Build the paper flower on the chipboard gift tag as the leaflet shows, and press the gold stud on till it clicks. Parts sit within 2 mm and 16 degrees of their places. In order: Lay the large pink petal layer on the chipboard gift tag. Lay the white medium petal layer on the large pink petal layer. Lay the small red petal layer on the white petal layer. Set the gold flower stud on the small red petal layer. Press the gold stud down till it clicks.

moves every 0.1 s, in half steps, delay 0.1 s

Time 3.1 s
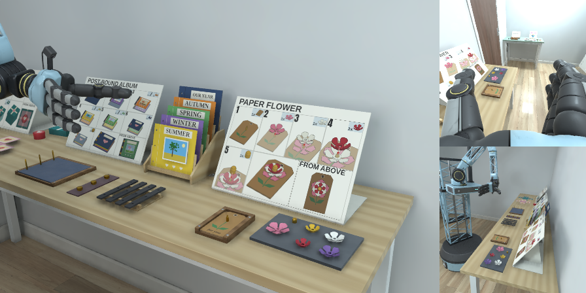C518 R431551487591514461460504408152t500408676i530590678m500590678r470590678e329433506

hold
R500500500i500503499r500503499
Ri500513494r500513494
Ri500520490r500520490
Ri500528483r500528483
Ri500521485r500521485
Ri500511491r500511491
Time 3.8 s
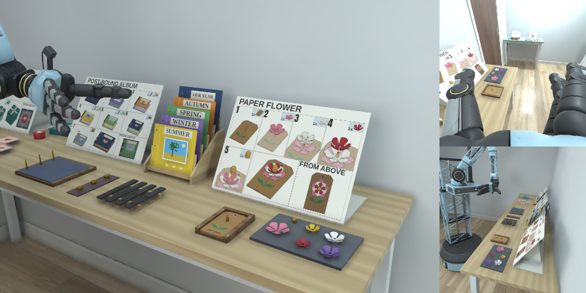C518 R431551487591514461460503408152t500407676i530619662m500590678r470619662e329433506

Ri500505496r500505496
hold
hold
Ri500505496r500505496 B505500500
Ri500504496r500504496 B516500500
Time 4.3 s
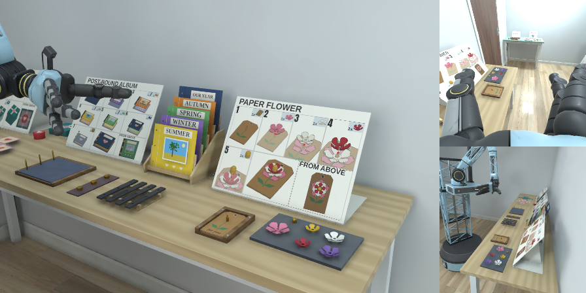C518 R431551487591514461460504408152t500407676i530622659m500590678r470622659e329433506

Ri500502498r500502498 B531500500
Ri500501499r500501499 B544500500
B553500501
B556500501
B554500501
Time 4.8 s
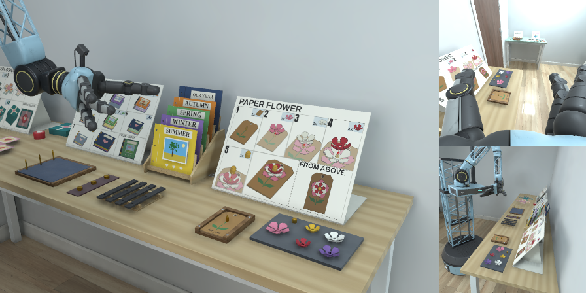C518 R453551498591514461460503408152t500407676i530625657m500590678r470625657e351433516

B547500500
B536500500
B521500500
hold
hold
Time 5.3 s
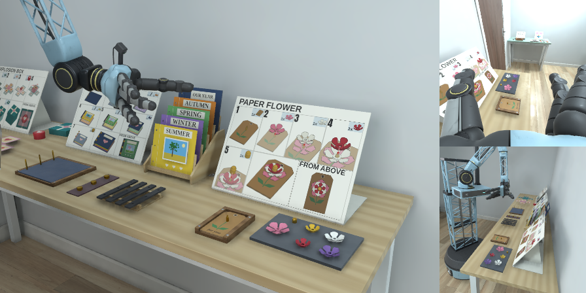C518 R468552505591514461460503408152t500407676i530625657m500590678r470625657e365433523

hold
hold
R515512497502500505500t500501500m500499500
R530526492503498511500t500505500m500495500
R551542487505498516500t500508500m500492500
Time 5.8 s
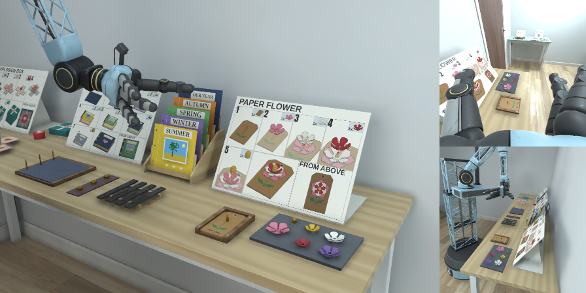C518 R470554504591518461460503408152t500409676i530625657m500588678r470625657e368434523

R564552483508496523500t500510500m500491500
R570560482508496527500t500510499m500490499
R574564479509496528500t500509499m500490499
R576568483508494530500t500507500m500490500
R574568482509494533500t500506500m500490500
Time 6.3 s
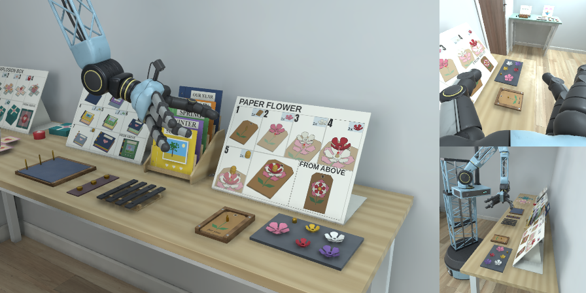C518 R489572499585540466463500407125t500424676i530625657m500572678r470625657e386437523

R574568479511494534500t500506500m500489500
R574568479511494534500t500507500m500489500
R570568482512494536500t500508500m500489500
R566566484512494536500t500508499m500489500
R560562483512494536500t500509500m500488500
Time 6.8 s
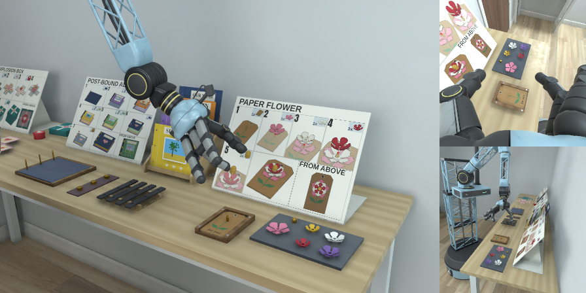C518 R508591494569568474467498406099t500433676i530624657m500555678r470625657e408441517

R557558484512494536500t500509500m500488496
R553552486512494536500t500509500m500488491
R552550485512494536500t500509500m500493493
R548546488513494535500t500509500m500496493
R545540486511494534500t500509499m500496493
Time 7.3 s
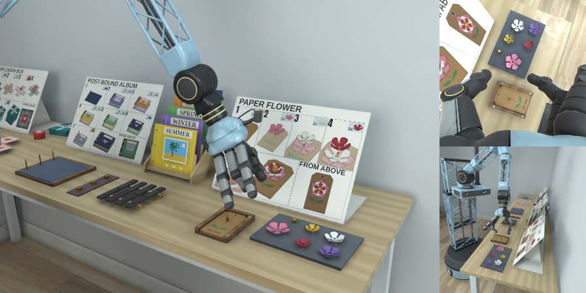C518 R521607491544589485472498404071t500445676i530624657m500540669r470625657e426451516

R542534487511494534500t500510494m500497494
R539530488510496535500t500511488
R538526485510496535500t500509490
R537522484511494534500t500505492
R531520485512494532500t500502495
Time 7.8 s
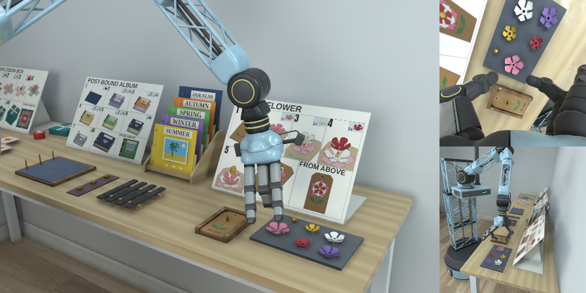C518 R531615487514599495476498403053t500460665i530624657m500536664r470625657e442467515

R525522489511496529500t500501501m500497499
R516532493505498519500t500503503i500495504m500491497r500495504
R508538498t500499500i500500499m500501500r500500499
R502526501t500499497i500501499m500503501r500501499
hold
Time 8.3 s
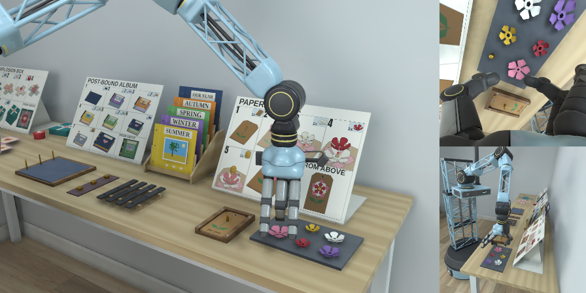C518 R535623485499600499478499402049t500462663i530623658m500534663r470623658e452477511

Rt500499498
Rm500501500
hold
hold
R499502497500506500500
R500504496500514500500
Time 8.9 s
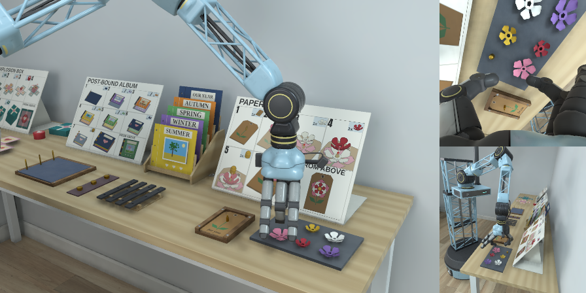C518 R535623485500600500476500403052t500461661i530625657m500536663r470625657e452477511

R500506491502522501500
R499506490503528499500
R498508487501532498500
R498508487500534500500
R500508488500536500500
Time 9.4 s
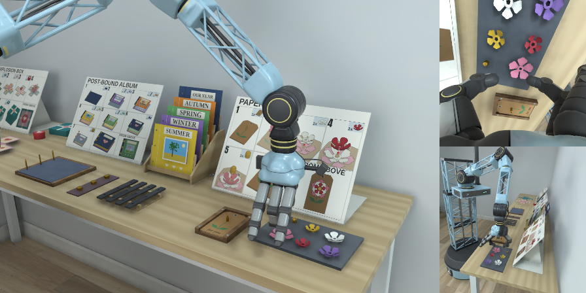C518 R535625482500600501452501413052t500461661i530625657m500536663r470625657e453479512

R501510487500536500500
R498510487500534500500
R497510489500532500500
R498512492500526500500
R499514493500518500500
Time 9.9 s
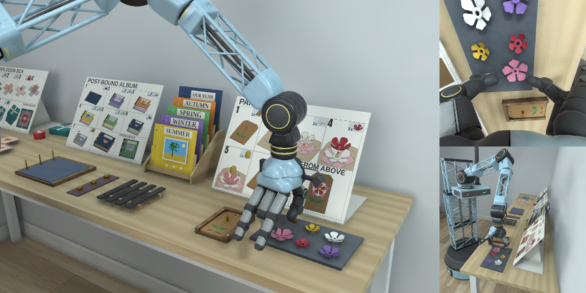C518 R534628480500600500427501431052t500461661i530625657m500536663r470625657e453483514

R500518496500510500500
R500518496
R501516498
R500514500
hold
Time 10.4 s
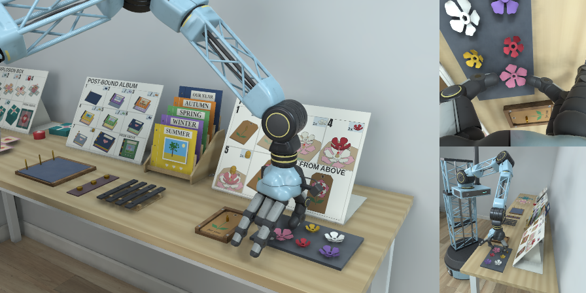C518 R535632479500600500424501435052t500461661i530625657m500536663r470625657e455486514

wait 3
Rt500502497m500498497
Rt500505497m500495497
hold
Rm500496499
Rt500502500m500497500
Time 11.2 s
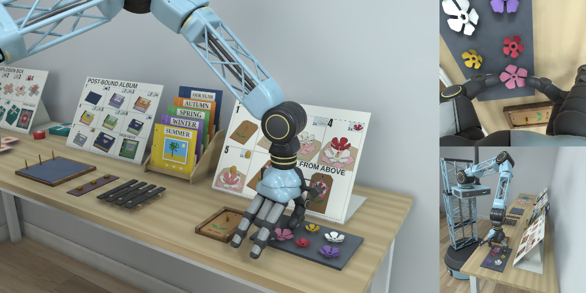C518 R534632479500600500424501435044t500465658i530625657m500532660r470625657e455486514

hold
Rt500497501m500499499
Rt500499501i500496503m500497499r500496503
R500498500i500493506r500493506
R500484500t500501499i500493506m500497499r500493506
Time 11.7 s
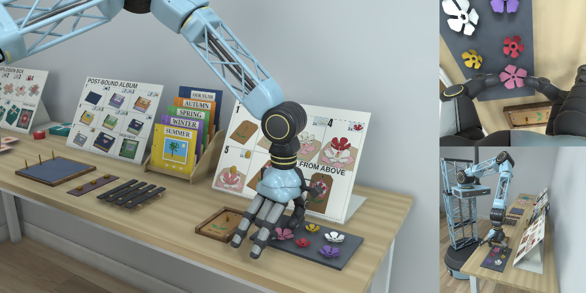C518 R534632479500600500424501435042t500464659i530622659m500530660r470622659e455486514

R496468503i500494505r500494505
R481458510500496500500i500493505r500493505
R460460521500492500500i500494504r500494504
R440474533500486500500
R425490543500482500500i500498502r500498502
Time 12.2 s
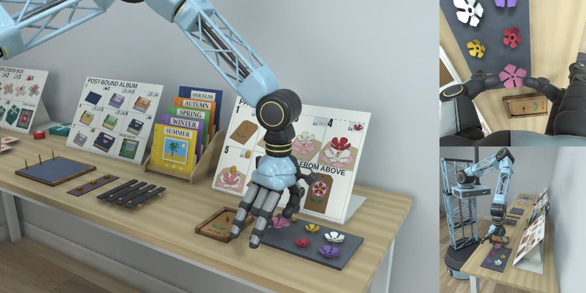C518 R529624482501600501427501431042t500464658i530612666m500529660r470612666e447476516

R419500546499480502500
R417502545499482502500
R424500542499482502500
R434502536499484502500
R452510528502488501500i500501499r500501499
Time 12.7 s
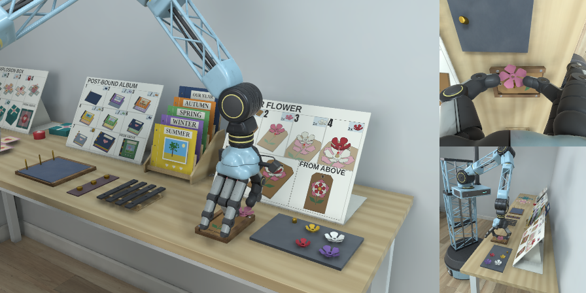C518 R508623494501600500441501420042t500464658i530611668m500529660r470611668e435467522

R470514517502492501500
R484510507
Ri500499501r500499501
hold
hold
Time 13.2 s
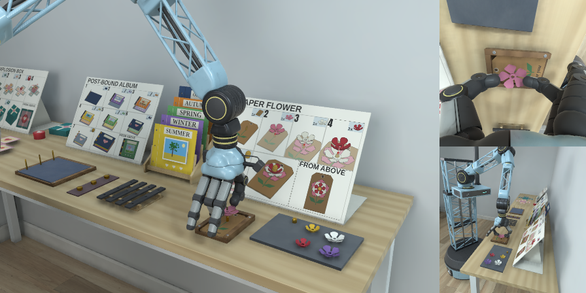C518 R502626498500600501444501417042t500464658i530612667m500529660r470612667e434466522

R500502500502498501500i500501499r500501499
R499506502503496499500
R500508500503496499500
R500508500i500499500r500499500
R500510500
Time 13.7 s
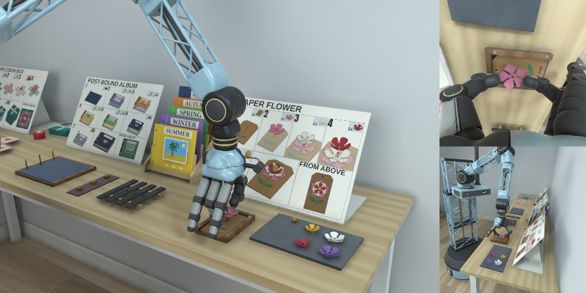C518 R502627498500600503446502416042t500464658i530612667m500529660r470612667e436466521

R500510500
R500510500
R500512500
R500512500
R500512500
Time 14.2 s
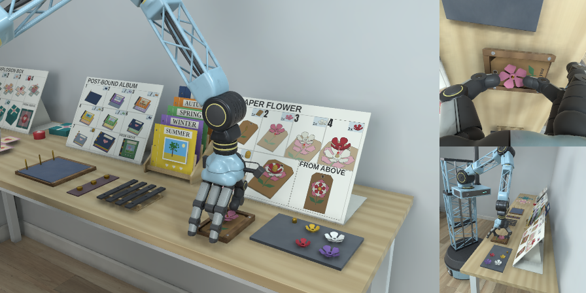C518 R501630498500600503446502416042t500464658i530611667m500529660r470611667e437468521

hold
hold
hold
R500502500
R500504500t500501500i500504498m500500501r500504498
Rt500499502i500509494m500504502r500509494
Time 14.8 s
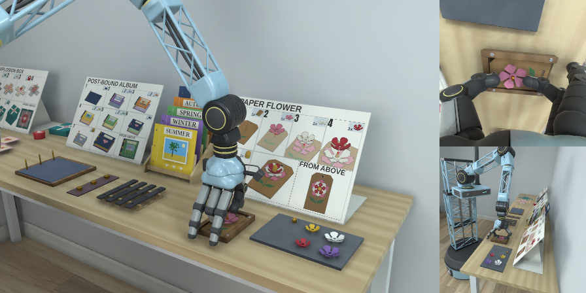C518 R502632498500600503446502416042t500464658i530611667m500529660r470611667e438469521

R501498498t500498501i500512491m500507503r500512491
R500482500t500497502i500510492m500507503r500510492
R504466497500502500500t500498502m500505502
R521460491500508500500m500502501
R544468483500516500500
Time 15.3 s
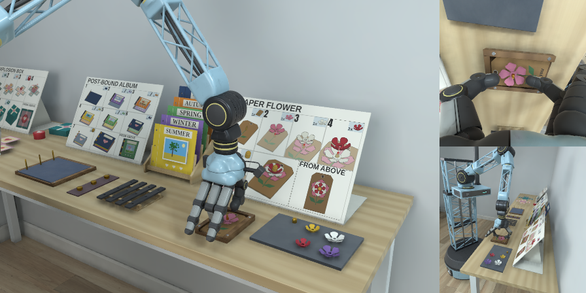C518 R502627497500600503445502416052t500462660i530625657m500537663r470625657e436466520

R567482475499526502500
R582494468499532502500
R589502465499534502500
R589504465500534500500
R588502467498534499500
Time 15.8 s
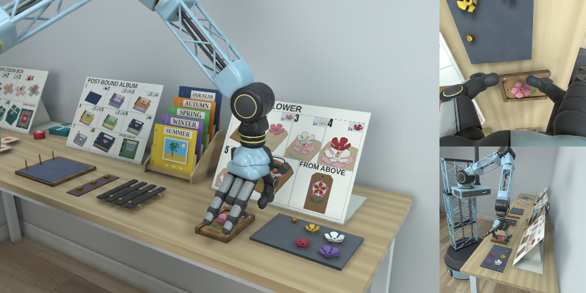C518 R522624489499600502425500434052t500461661i530625657m500537663r470625657e445477519

R588500466498534499500
R588502467501534498500
R589502465501534498500
R589502465498534499500
R588502467498534499500
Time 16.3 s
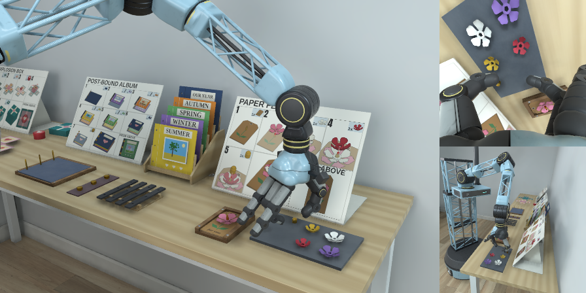C518 R546624480499600501408500462052t500461661i530625657m500537663r470625657e458492513

R578502471501532498500
R568502472501528498500
R549510482501520498500
R531518490499510497500
R513512493499504497500
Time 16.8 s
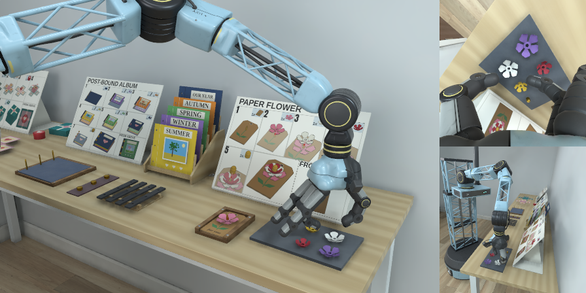C518 R564626473499600500401499486052t500461661i530625657m500537663r470625657e467505505

R504502497
hold
hold
hold
R499510502t500504497m500496497
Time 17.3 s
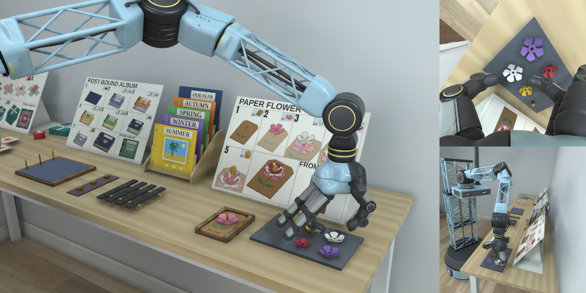C518 R565627473500600500401500487052t500461661i530625657m500537663r470625657e467505505

R499520502501502498500t500505497m500495497
R501522503
R500514500t500500499i500499501m500499500r500499501
R500512500t500500499i500496503m500498499r500496503
R500510500t500499500i500499500r500499500
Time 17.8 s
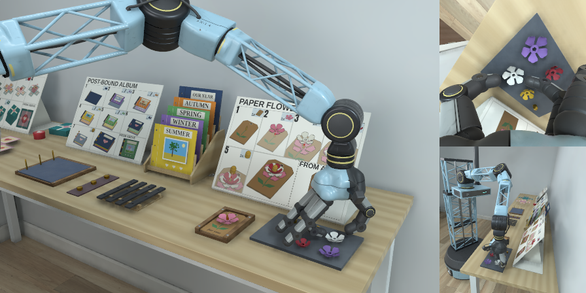C518 R565631473501600500401501488044t500465658i530623658m500532661r470623658e468507505

R500506500t500498501i500501499r500501499
Rt500500501i500499501m500497499r500499501
Rt500499500i500502499m500500501r500502499
Rt500499500m500500501
Rt500501499i500499501m500498499r500499501
Rt500500499i500500499m500501500r500500499
Rt500504500m500499500
Rt500507500i500502498m500496501r500502498
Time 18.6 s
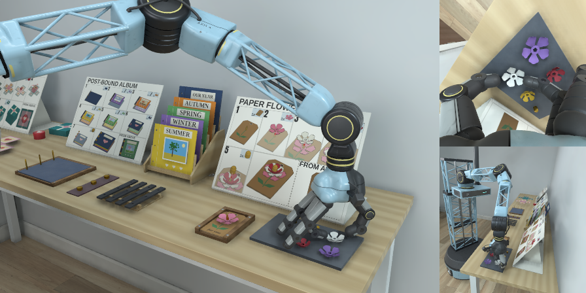C518 R565632473501600500401501488042t500464658i530623658m500530660r470623658e468508505

Rt500508500m500495500
hold
Rt500500499i500499501m500498499r500499501
Rt500500499i500495504m500496498r500495504
R500498500t500501499i500493506m500495498r500493506
R498480499i500494505r500494505
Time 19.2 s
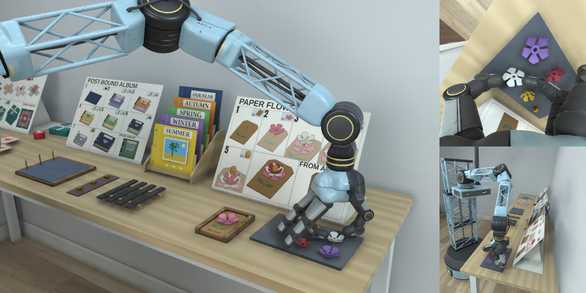C518 R565632473501600500401501488035t500469658i530622659m500527660r470622659e468508505

R493462501i500494505m500497499r500494505
R471456511500498500500i500494505r500494505
R443464523500494500500t500502500i500493505m500498500r500493505
R420478533499492502500t500501500i500509493m500501501r500509493
R407492535499490502500m500500501
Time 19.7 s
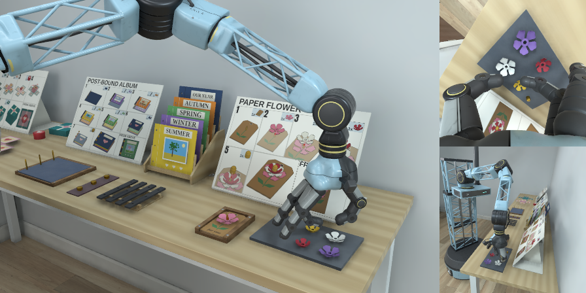C518 R557623476501600501401501485029t500471658i530613666m500523659r470613666e460496512

R402500537499490502500t500502500m500502501
R402500537499490502500m500501500
R427498528
hold
R497502501
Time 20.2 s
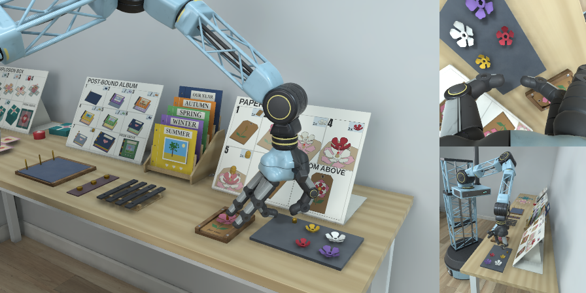C518 R534623485501600500403501478029t500473658i530624657m500525660r470624657e448485521

hold
hold
hold
R516500493500502500500t500497500m500503500
R532500488500504500500t500494500m500506500
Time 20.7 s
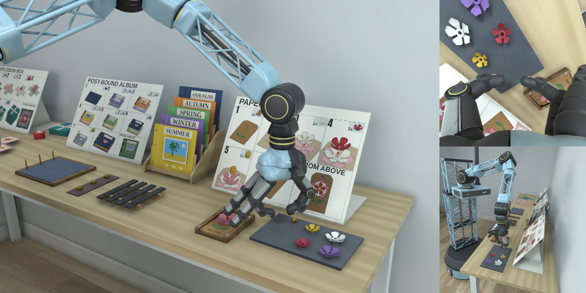C518 R535623485500600500402500478029t500473658i530624657m500525660r470625657e449486521

R550502480500504500500
R565502474500506500500
R576504471500508500500
R582504468501508498500
R577504470501508498500
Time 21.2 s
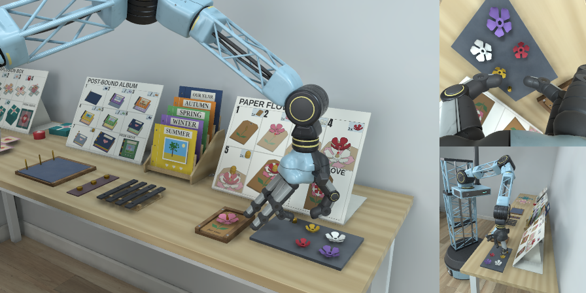C518 R551624479500600500401499484040t500467658i530624657m500531660r470625657e460496513

R568504472501508498500
R552510481501506498500
R532518488
R515512494
hold
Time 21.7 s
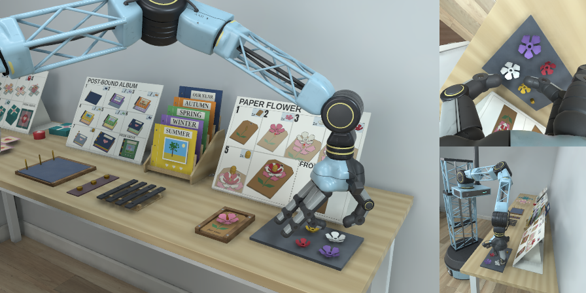C518 R565627473500600500401500489040t500467658i530624657m500531660r470625657e467505505

hold
hold
hold
R502512501500502500500
R502522501
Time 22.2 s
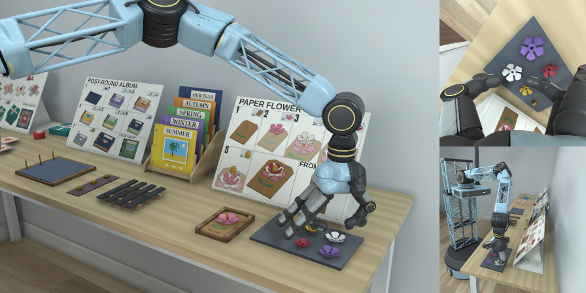C518 R566627473500600500401500489040t500467658i530624657m500531660r470625657e467506505

R502522501
R500514500
R500512500
R500510500
R500506500
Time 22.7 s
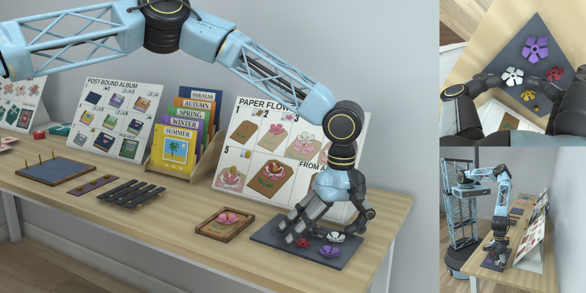C518 R566632473500600500401500490040t500467658i530624657m500531660r470625657e468509505

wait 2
Rt500504500m500498500
Rt500506500m500495500
hold
Rt500501500m500499500
R500496500t500501499i500497502m500498498r500497502
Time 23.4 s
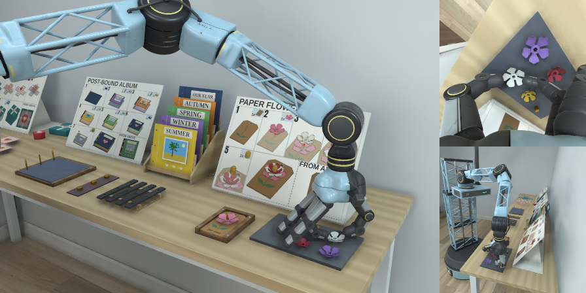C518 R566632473500600500401500490033t500471658i530624657m500528661r470625657e468509505

R500480500i500495504m500497498r500495504
R495462502i500495504r500495505
R469456510500496500500i500492506r500492506
R443464521500494500500
R420478533500492500500i500493505r500498501
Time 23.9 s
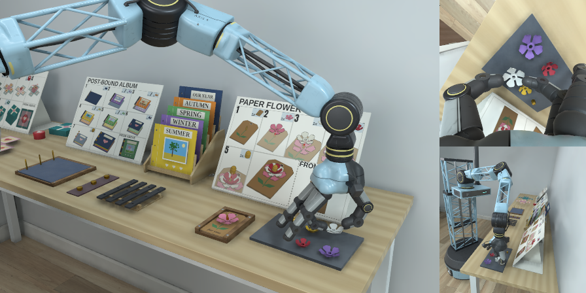C518 R561625475501600500401501488034t500471658i530616664m500528660r470615665e463499509

R407492535499490502500
R402500537499490502500
R402500537499490502500
R401500538499490502500
R401500538499490502500
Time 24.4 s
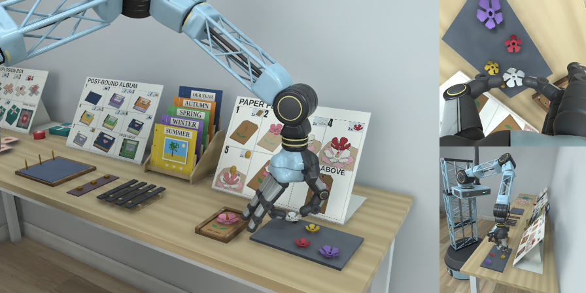C518 R536623484501600500402501479034t500471658i530612667m500528660r470611668e447485522

R402500537499490502500
R403500535499490502500
R407500535499490502500
R415502533499492502500
R436508524499494502500
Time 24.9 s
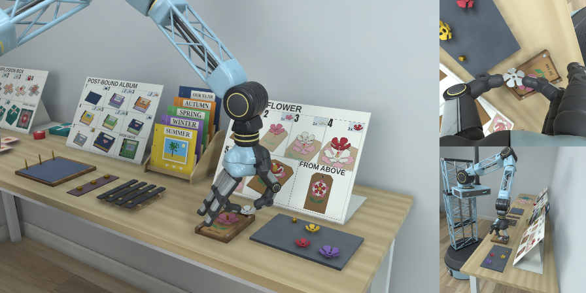C518 R510623494501600500405501470034t500471658i530612667m500528660r470611668e432473529

R459516516501496503500
R480512507
hold
hold
hold
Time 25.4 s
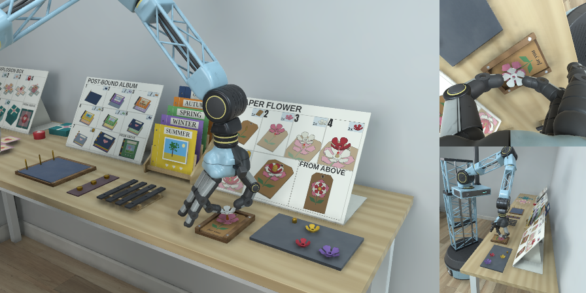C518 R502625497500600500405500468034t500471658i530612667m500528660r470611668e429472530

hold
hold
R502504501501496498500
R503508504502492497500
R501508503
R500508500
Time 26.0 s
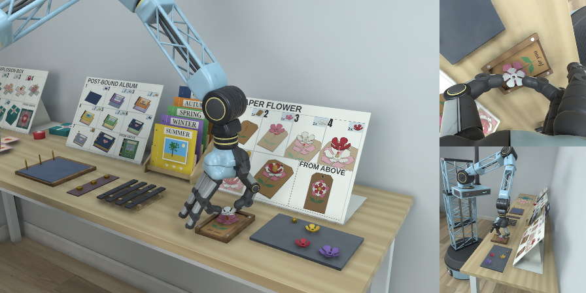C518 R503626498501600501407502464034t500471658i530612667m500528660r470611668e430472530

R500510500
R500512500
R500512500
R500512500
hold
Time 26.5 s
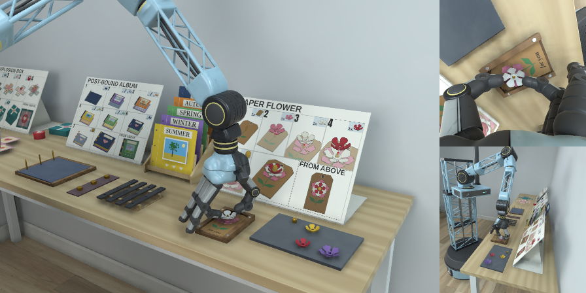C518 R503630498501600501407502464034t500471658i530612667m500528660r470611668e432474530

hold
hold
R500502500m500499500r500503498
R500504500t500501500m500499500r500501500
Rt500499500m500501500
R498498499
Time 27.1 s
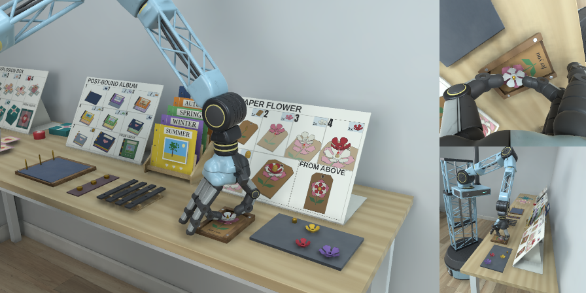C518 R503630498502600501407502464034t500471657i530612667m500528660r470611668e432474530

R500484500t500498500m500502500
R504466497t500496500i500503498m500503500r500502499
R520460484500506500500t500496500i500508494m500503500r500508494
R543466469499512502500i500510493r500510492
R564484456499516502500i500509493r500509493
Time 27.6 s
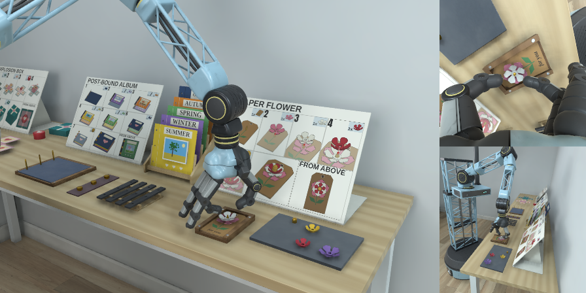C518 R505623496502600501406502467040t500467657i530616664m500531660r470616665e432472528

R578498447499518502500r500506494
R582504443500520500500i500503497r500504497
R583504441500520500500r500503497
R581504442500520500500
R580504444500520500500r500502498
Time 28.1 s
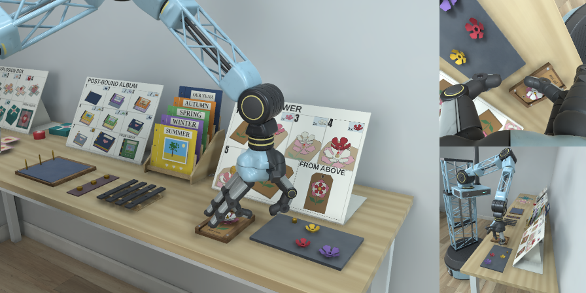C518 R526623481500600500401500484042t500466657i530624657m500532660r470623658e447483521

R576504446500520500500
R569506451501518498500
R552512465501512498500
R533518477501506498500
R515512490
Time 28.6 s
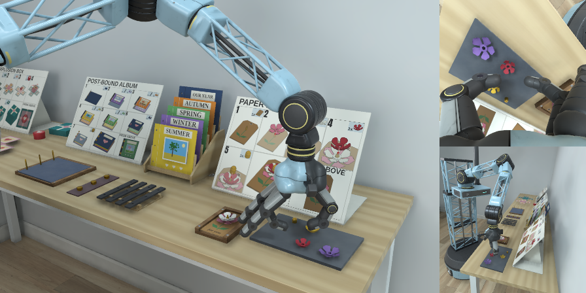C518 R544625469499600501400499500042t500466657i530624657m500532660r470625657e459493512

R502504497498502499500
R500498500
hold
hold
hold
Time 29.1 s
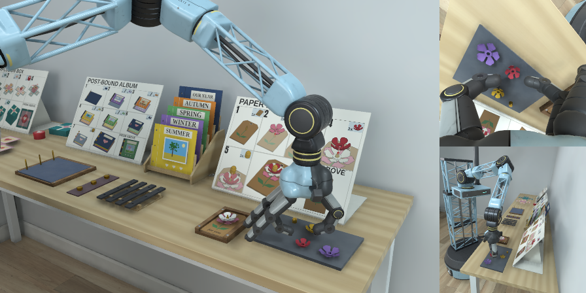C518 R545627468500600500400500501042t500466657i530624657m500532660r470625657e459494512

R500510500501500498500t500503500m500499500
R501522498t500506500m500495500
R501522498
R500516500m500495500
R499512502t500501500i500499501m500498500r500498501
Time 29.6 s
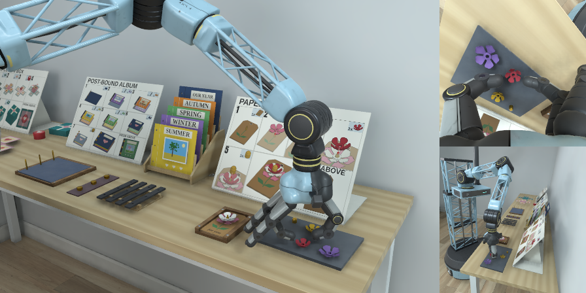C518 R545630468500600500400500501033t500471657i530624657m500527660r470625657e460496512

R499510502t500499500i500501500r500501500
Rt500498500
Rt500500499i500496503m500497499r500497503
Rt500501500i500499500m500499500r500501500
Rt500502500i500501499m500498500r500499501
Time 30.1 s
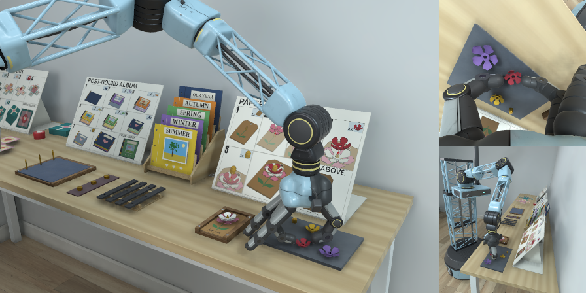C518 R545632468500600500400500501031t500471657i530621660m500525659r470623658e460496512

Ri500503497m500501501r500502499
hold
Ri500505495m500499500
Rt500504500m500495500
Rt500505500
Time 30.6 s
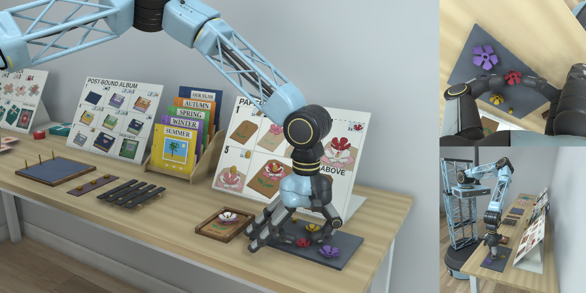C518 R545632468500600500400500501027t500473658i530619662m500524660r470624658e460496512

Ri500506495m500496500
Rt500500499m500498498
Rt500500499i500501499m500496497r500498502
R500498500i500497502m500497498r500496503
R500482500t500502499i500495504m500497499r500495504
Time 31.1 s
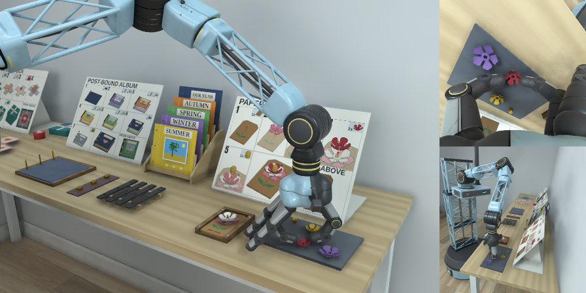C518 R545632468500600500400500501025t500474658i530621660m500522659r470621660e460496512

R496466503i500494505
R476458514500504500500i500493505r500500499
R454462529500508500500
R437476543500512500500
R425492552500514500500i500498501r500504497
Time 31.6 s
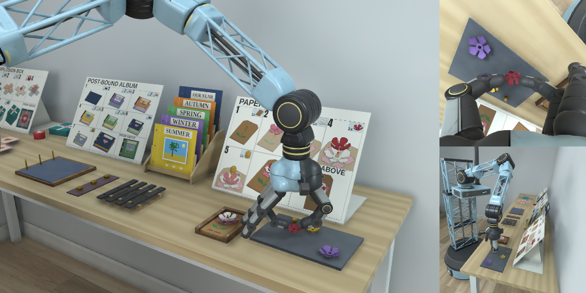C518 R537623474501600501400501506025t500474658i530612667m500522660r470612667e452487518

R419500555499516502500
R416500556499516502500
R417500554501516503500
R420500554501516503500
R425500552499514502500
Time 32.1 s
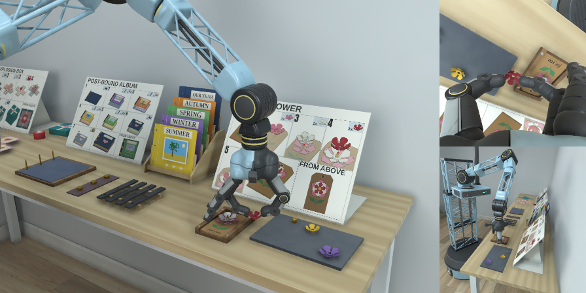C518 R514623489501600501402501521025t500474658i530611667m500522660r470614666e436479530

R431502549499512502500
R448510535500510500500
R467516523502506501500
R483512509
hold
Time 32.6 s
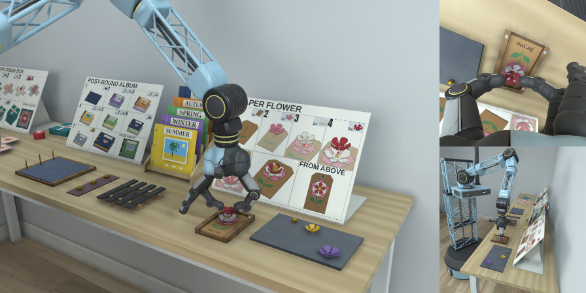C518 R502625497501600501404501529025t500474658i530611667m500522660r470614666e426477536

R500500500
hold
hold
hold
R500502500497500498500
R502504501496498495500
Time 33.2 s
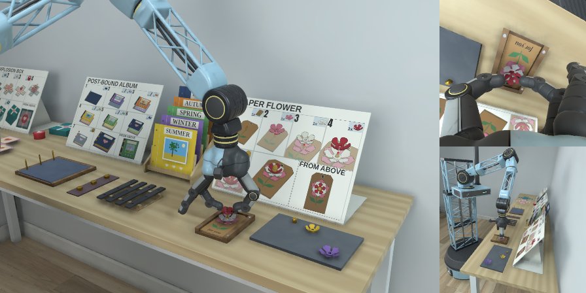C518 R502625497501600500404500529025t500474658i530611667m500522660r470614666e426477536

R499506502
R500506500
R500508500
R500508500
R500508500
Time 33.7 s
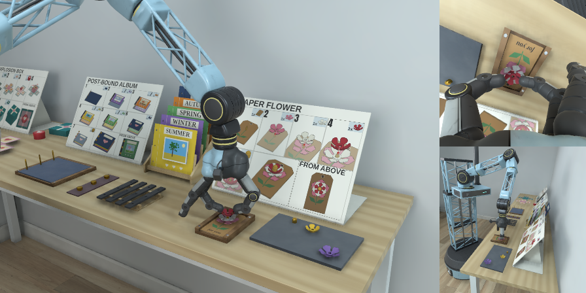C518 R502627498502600499404503528025t500474658i530611667m500522660r470614666e426479537

R501506498
hold
R500500500
hold
R500500500
Rm500498500r500502499
R500502500t500501500m500499500r500501500
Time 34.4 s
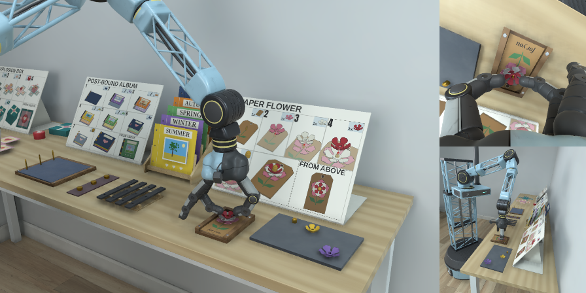C518 R502628497502600499404503528025t500474658i530611667m500522660r470614666e426479537

Rt500499500m500501500
hold
R500498500t500498500m500501500r500499501
R500480500t500497500i500506496m500504500r500504497
R503464499500502500500t500498500i500509493r500507494
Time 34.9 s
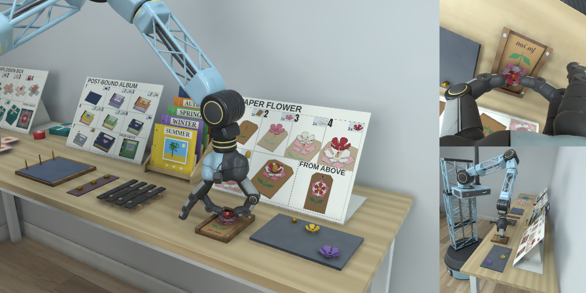C518 R502628497502600499404503528027t500473658i530611667m500523660r470615666e426478537

R522462498500510500500i500510492
R545474498500518500500i500508494r500505495
R565488498501526503500i500505496r500505496
R577502497501532503500i500503498
R584508497502534501500
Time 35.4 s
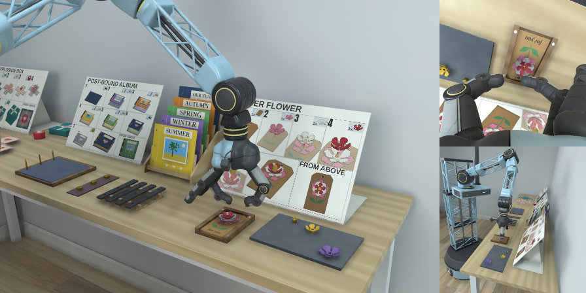C518 R513621497501600499410502543032t500471658i530623658m500526660r470619662e430482536

R584508497503536499500r500505496
R583506496503536499500
R583508496501534498500
R577510497501532498500
R564510499503530499500
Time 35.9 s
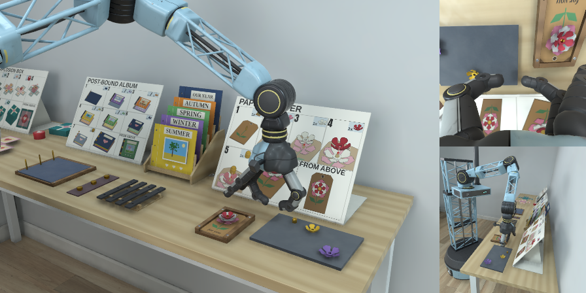C518 R536623496500600499429501570032t500471658i530625657m500526660r470624657e443497531

R547514499503520499500
R531518499501510498500
R513512501
R504502500
hold
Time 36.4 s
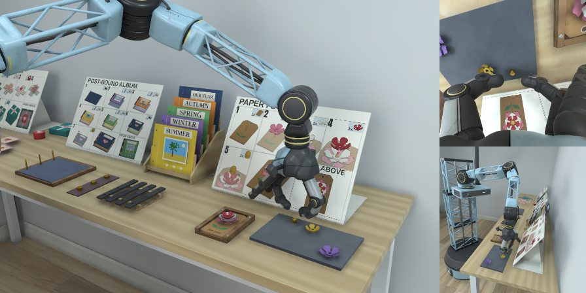C518 R545627496500600500439501579032t500471658i530625657m500526660r470625657e448502529

R498500499500500500500
hold
R500500500
R501502498t500502500m500498500
R500512500502500501500t500505500m500495500
R498520499t500505500
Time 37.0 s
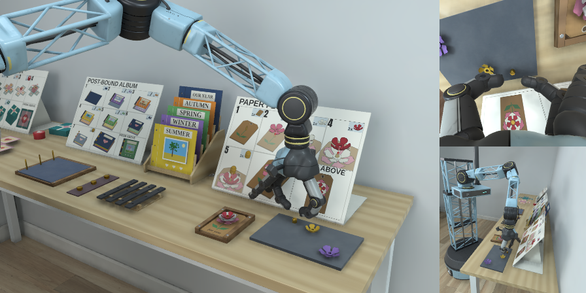C518 R545627496500600500439501579030t500472658i530625657m500525660r470625657e449503528

R498520499t500504500m500495500
R500514500t500503500m500496500
R499510502t500503500
R500510500t500503500
R500506500t500500499i500499501m500497499r500498502
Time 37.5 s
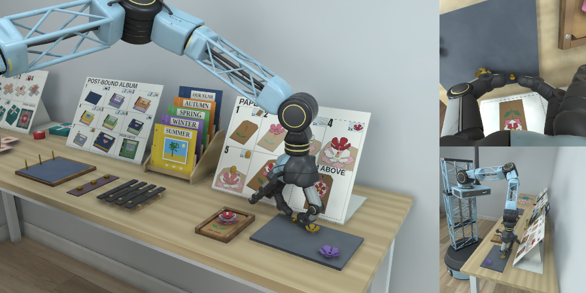C518 R545632496500600500439500579019t500477658i530625657m500519660r470625657e450505528

R500502500t500500499i500500499m500499500r500500499
Rr500499500
Rt500502500r500501499
Ri500503497m500501500r500503497
Ri500503497r500503497
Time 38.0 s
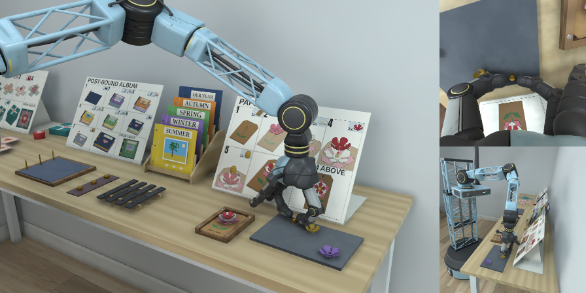C518 R545632496500600500439500579016t500478657i530620661m500518660r470621660e450505528

Ri500505496m500498500r500503497
Rt500504500m500495500r500504496
hold
Rt500504500m500495500
Rt500504500m500495500
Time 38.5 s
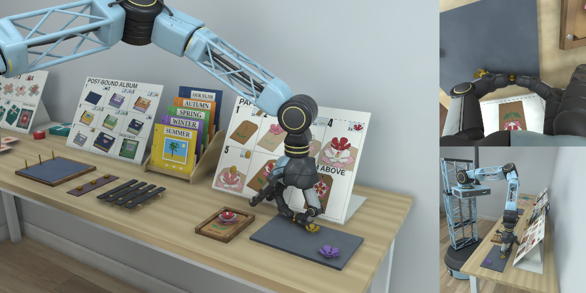C518 R545632496500600500439500579008t500483657i530623659m500513660r470620661e450505528

Rm500495500
Rt500500501m500499500
Rt500500499i500500499m500497498r500503497
R500498500i500498502r500501499
R500480500t500502498i500496503m500496498r500499501
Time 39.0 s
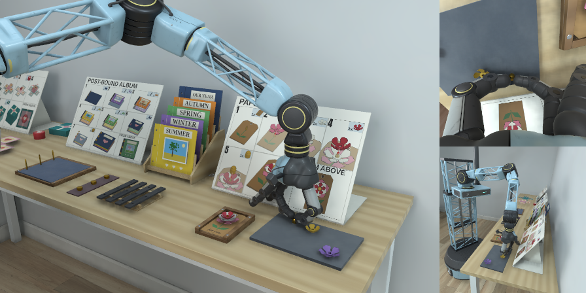C518 R545632496500600500439500579005t500483658i530620661m500511660r470619662e450505528

R494462499500498500500t500503499i500498502
R469456501500492500500i500498501m500497499r500499500
R442464502500484500500
R418478502500478500500i500501499r500499501
R403492501499474502500r500495504e440454533
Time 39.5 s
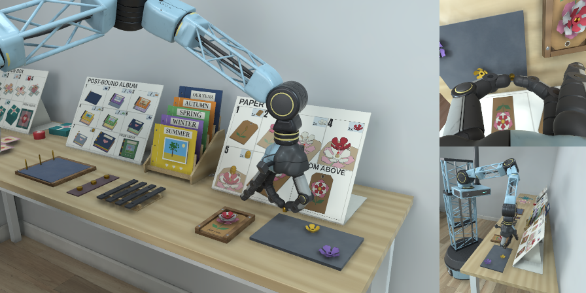C518 R534623496501600501430500572005t500484658i530612667m500511660r470617663e441493532

R397500504497472501500e439456530
R397500504497472501500m500496498r500499501e443454523
R402498503499472502500r500501499
R412502501499474502500
R435510502499482502500r500502499
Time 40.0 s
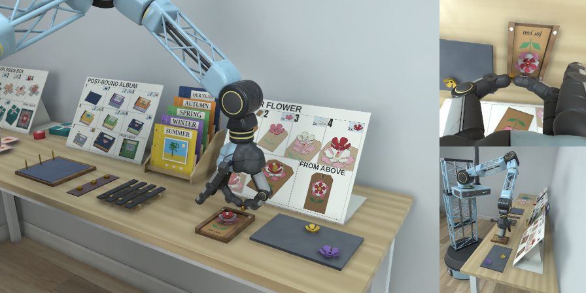C518 R507623497501600500414500551005t500484658i530613667m500511661r470614666e427481538

R459514500499490502500r500499500
R482512499
R496504500
Rr500498502
hold
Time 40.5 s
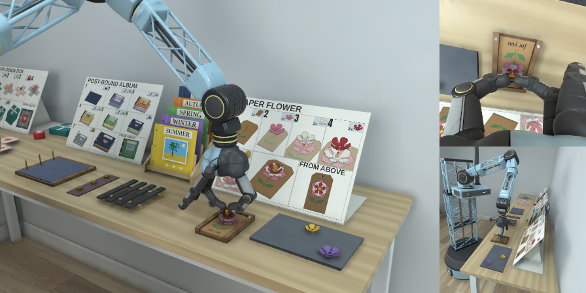C518 R502625497500600500412500547005t500484658i530613667m500511661r470613666e425479538

hold
R501504503r500500499
R501506503
R501508503r500500499
R500508500
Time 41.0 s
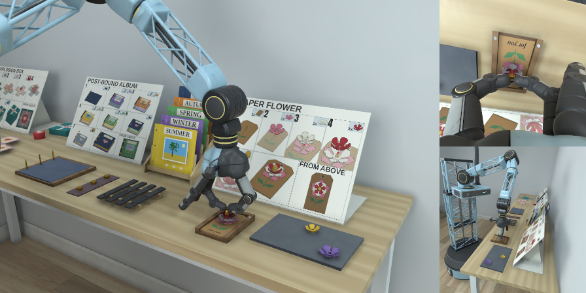C518 R502626498500600500412500547005t500484658i530613667m500511661r470611667e425480539

R500506500
R500504500
hold
hold
hold
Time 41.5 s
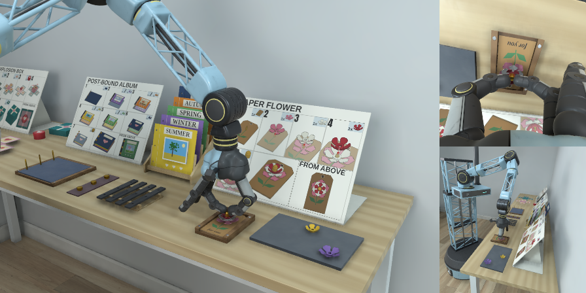C518 R502627498500600500412500547005t500484658i530613667m500511661r470611667e425481539

Rt500501499i500502499m500498499
R500496500t500500499i500501500m500499500
R501494498t500499500m500501500
R501492498
R500492500t500498500m500502500r500501499
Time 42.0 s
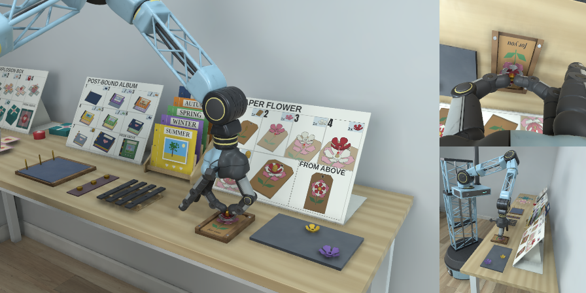C518 R502626498500600500412500547005t500483658i530613667m500512661r470611667e425480538

R498492499t500497500i500506495m500504500r500507495
R498496499t500499500r500509494
Ri500509492r500510493
Ri500509492r500507495
Ri500509492r500505496
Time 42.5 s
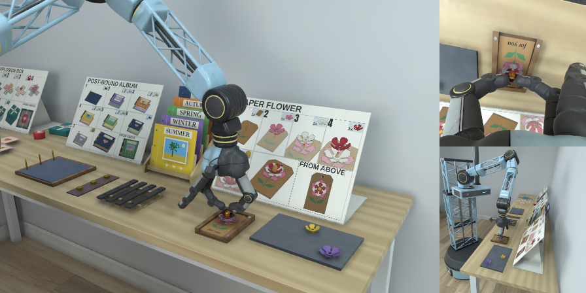C518 R502625498500600500412500547011t500482658i530616664m500516661r470622659e425480538

Rt500502500i500509493m500497499
Rt500505500m500494499
R502502501
Rt500504500m500495500
R500504500t500504500m500495500
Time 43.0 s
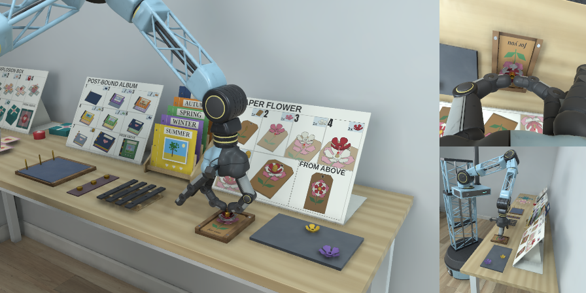C518 R502626498500600500412500547001t500486658i530624657m500510660r470624657e425480538

R501506498t500504500
R501508498t500504500m500498500
R500512500t500502499i500499501m500495498r500499500
R497518501t500507495i500494505m500486492r500496504
R497524501t500512492i500493506m500478486r500493506
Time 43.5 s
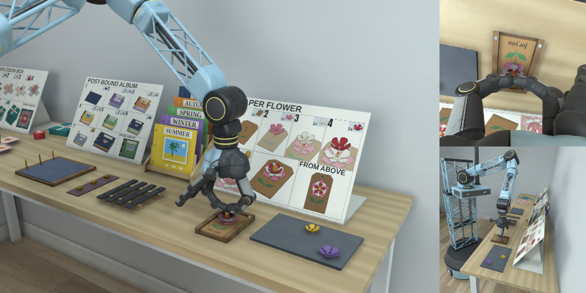C518 R502627498500600500412500547000t500489656i530623658m500507658r470623658e425481538

R500528500t500513493i500492506m500477486r500492506
R498530499i500492506r500492506
R498532499t500512495i500492506m500478488r500492506
Ri500492505r500492505
R497532501i500492505m500478489r500492505
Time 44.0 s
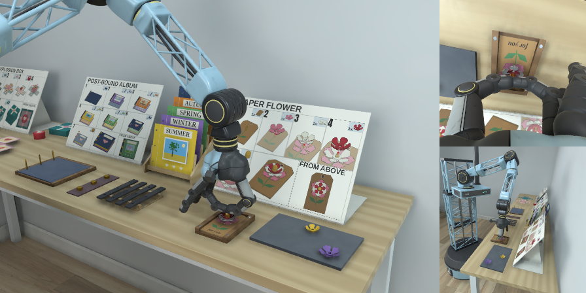C518 R502628498501600500412501547000t500490653i530611668m500507655r470611668e426481538

Ri500492505r500492505
Ri500492505m500478490r500492505
Ri500492505r500492505
Ri500493503r500494503
Ri500496502
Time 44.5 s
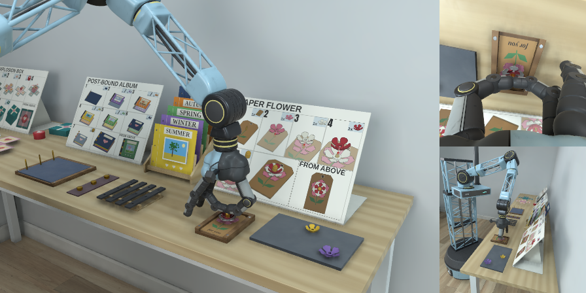C518 R502628498501600500412501547000t500490653i530599675m500507655r470599675e426482538

R497526501t500511496i500499500m500479490r500499500
R498510499t500505499i500509496m500487495r500508495
R498494499t500496503i500518489m500501502r500517490
R498490499t500490504i500522485m500511504r500516490
R500492500i500518486r500516489
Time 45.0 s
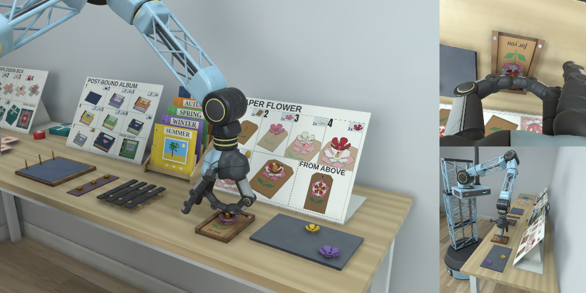C518 R502627498500600500412500547000t500486656i530613666m500509658r470611667e425480538

Ri500512491m500509502r500513490
Rm500504501
R500504500r500505496
R500506500
R500506500
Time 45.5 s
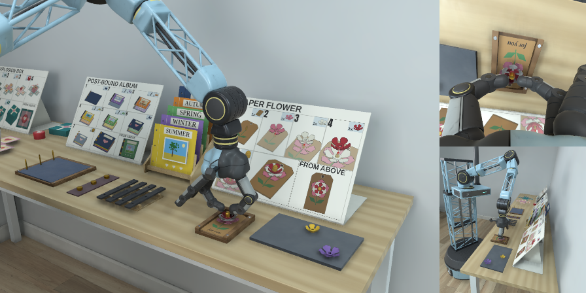C518 R502627498500600500412500547014t500480657i530625657m500518660r470625657e425481538

R500504500
hold
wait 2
Rt500502500m500498500
Rt500505500m500495500
hold
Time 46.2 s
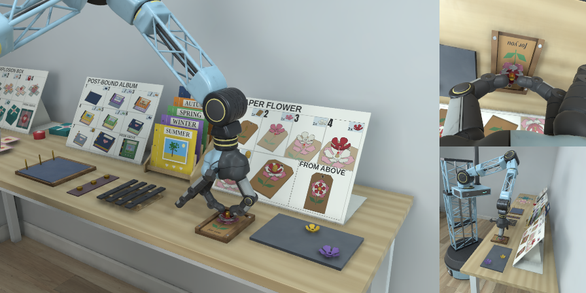C518 R502627498500600500412500547011t500482657i530625657m500516660r470625657e426481538

Rt500504500m500495500
Rt500503500m500495500
Rt500503500m500495500
Rt500500499i500499501m500498499r500499501
Ri500496503m500497498r500496503
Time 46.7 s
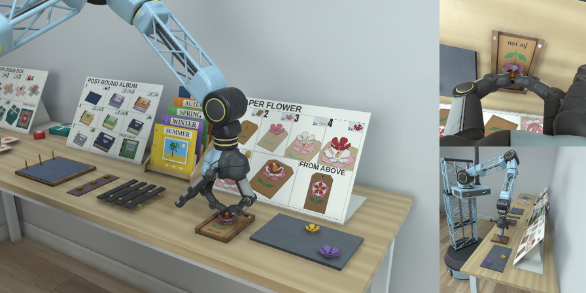C518 R502627498500600500412500547004t500485658i530625657m500512661r470625657e426481538

Ri500495505r500495505
R501498498t500502499i500494505m500496498r500495504
Ri500493506r500493505
R500498500r500494505
Ri500497502r500494505
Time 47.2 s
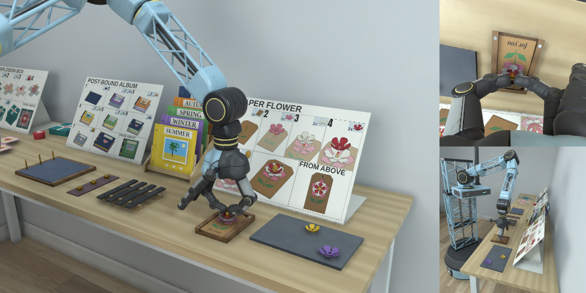C518 R502627498500600500412500547004t500484657i530616665m500512660r470616664e426481538

Ri500501499r500495503
Rr500499500
hold
Rr500499500
hold
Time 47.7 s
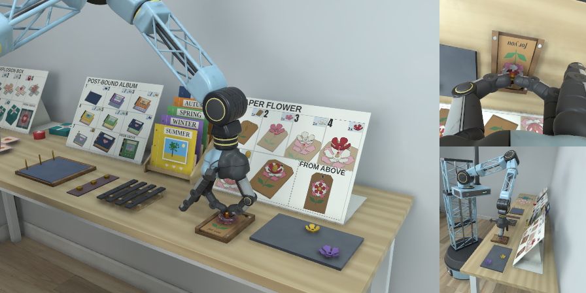C518 R502627498500600500412500547004t500484657i530613667m500512660r470610667e425481538

hold
R500502500
hold
R500502500
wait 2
R500500500t500501500i500502498m500497499
R500496500i500501499m500499500
R501480498t500499500i500501500m500501500
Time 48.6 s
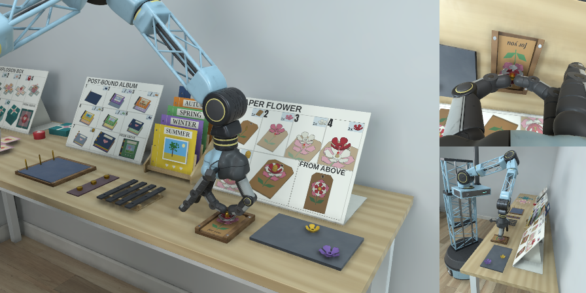C518 R502627498500600500412500547004t500484658i530612667m500512661r470610668e425481538

R499462497503500499500
R493448496506500497500t500496500i500507494m500505500r500507496
R490442494513500493500t500493500i500510492m500507499r500509494
R487446490523500492500t500495500i500510492r500510492e500424452
R485452487529500489500m500504500r500508494
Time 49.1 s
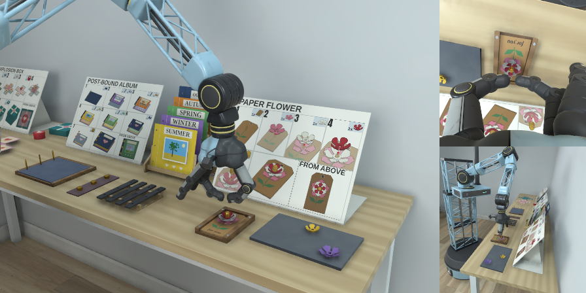C518 R500615497504600507412500547013t500480658i530619662m500517660r470617663e423466531

R482456487532500488500i500504497r500506495
R479456488533500486500
R480456487533500486500i500501499
R483456486533500486500
R482456487535498487500i500502498
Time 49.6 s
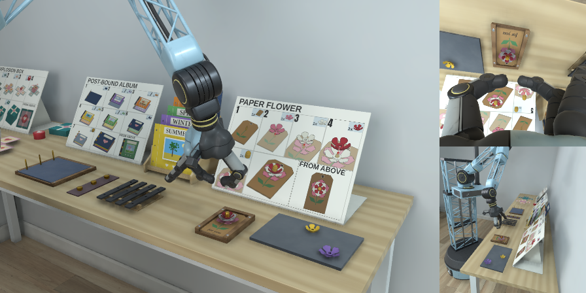C518 R495603495516592535412497547018t500478657i530623659m500519660r470624657e426448512

R482458487535498487500
R482460488532500488500
R483466490528500491500
R486472492523498492500
R492480493517498494500
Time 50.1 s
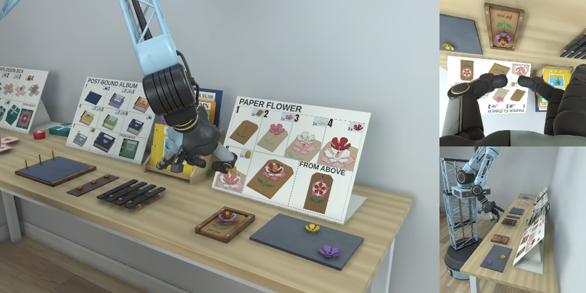C518 R491592493526576559411495546018t500478657i530623659m500519660r470624657e432442498

R495490497509500496500
hold
R499500502
hold
hold
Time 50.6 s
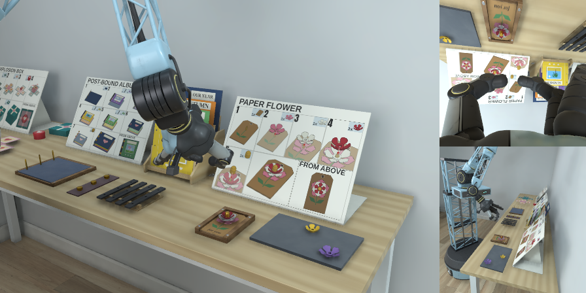C518 R490590492528572564411494545018t500478657i530623659m500519660r470624657e433442497

hold
hold
hold
hold
hold
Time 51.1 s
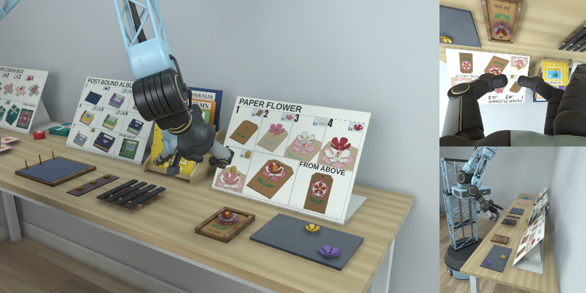C518 R490590492528572564411494545018t500478657i530623659m500519660r470624657e433442497

hold
hold
hold
hold
hold
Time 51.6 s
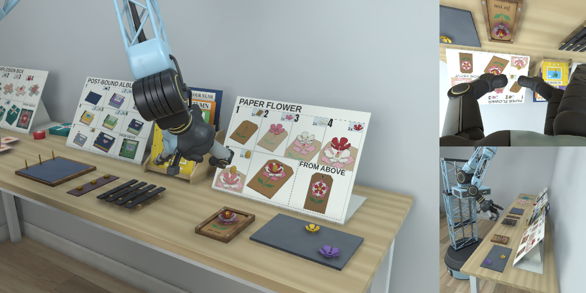C518 R490590492528572564411494545018t500478657i530623659m500519660r470624657e433442497

done
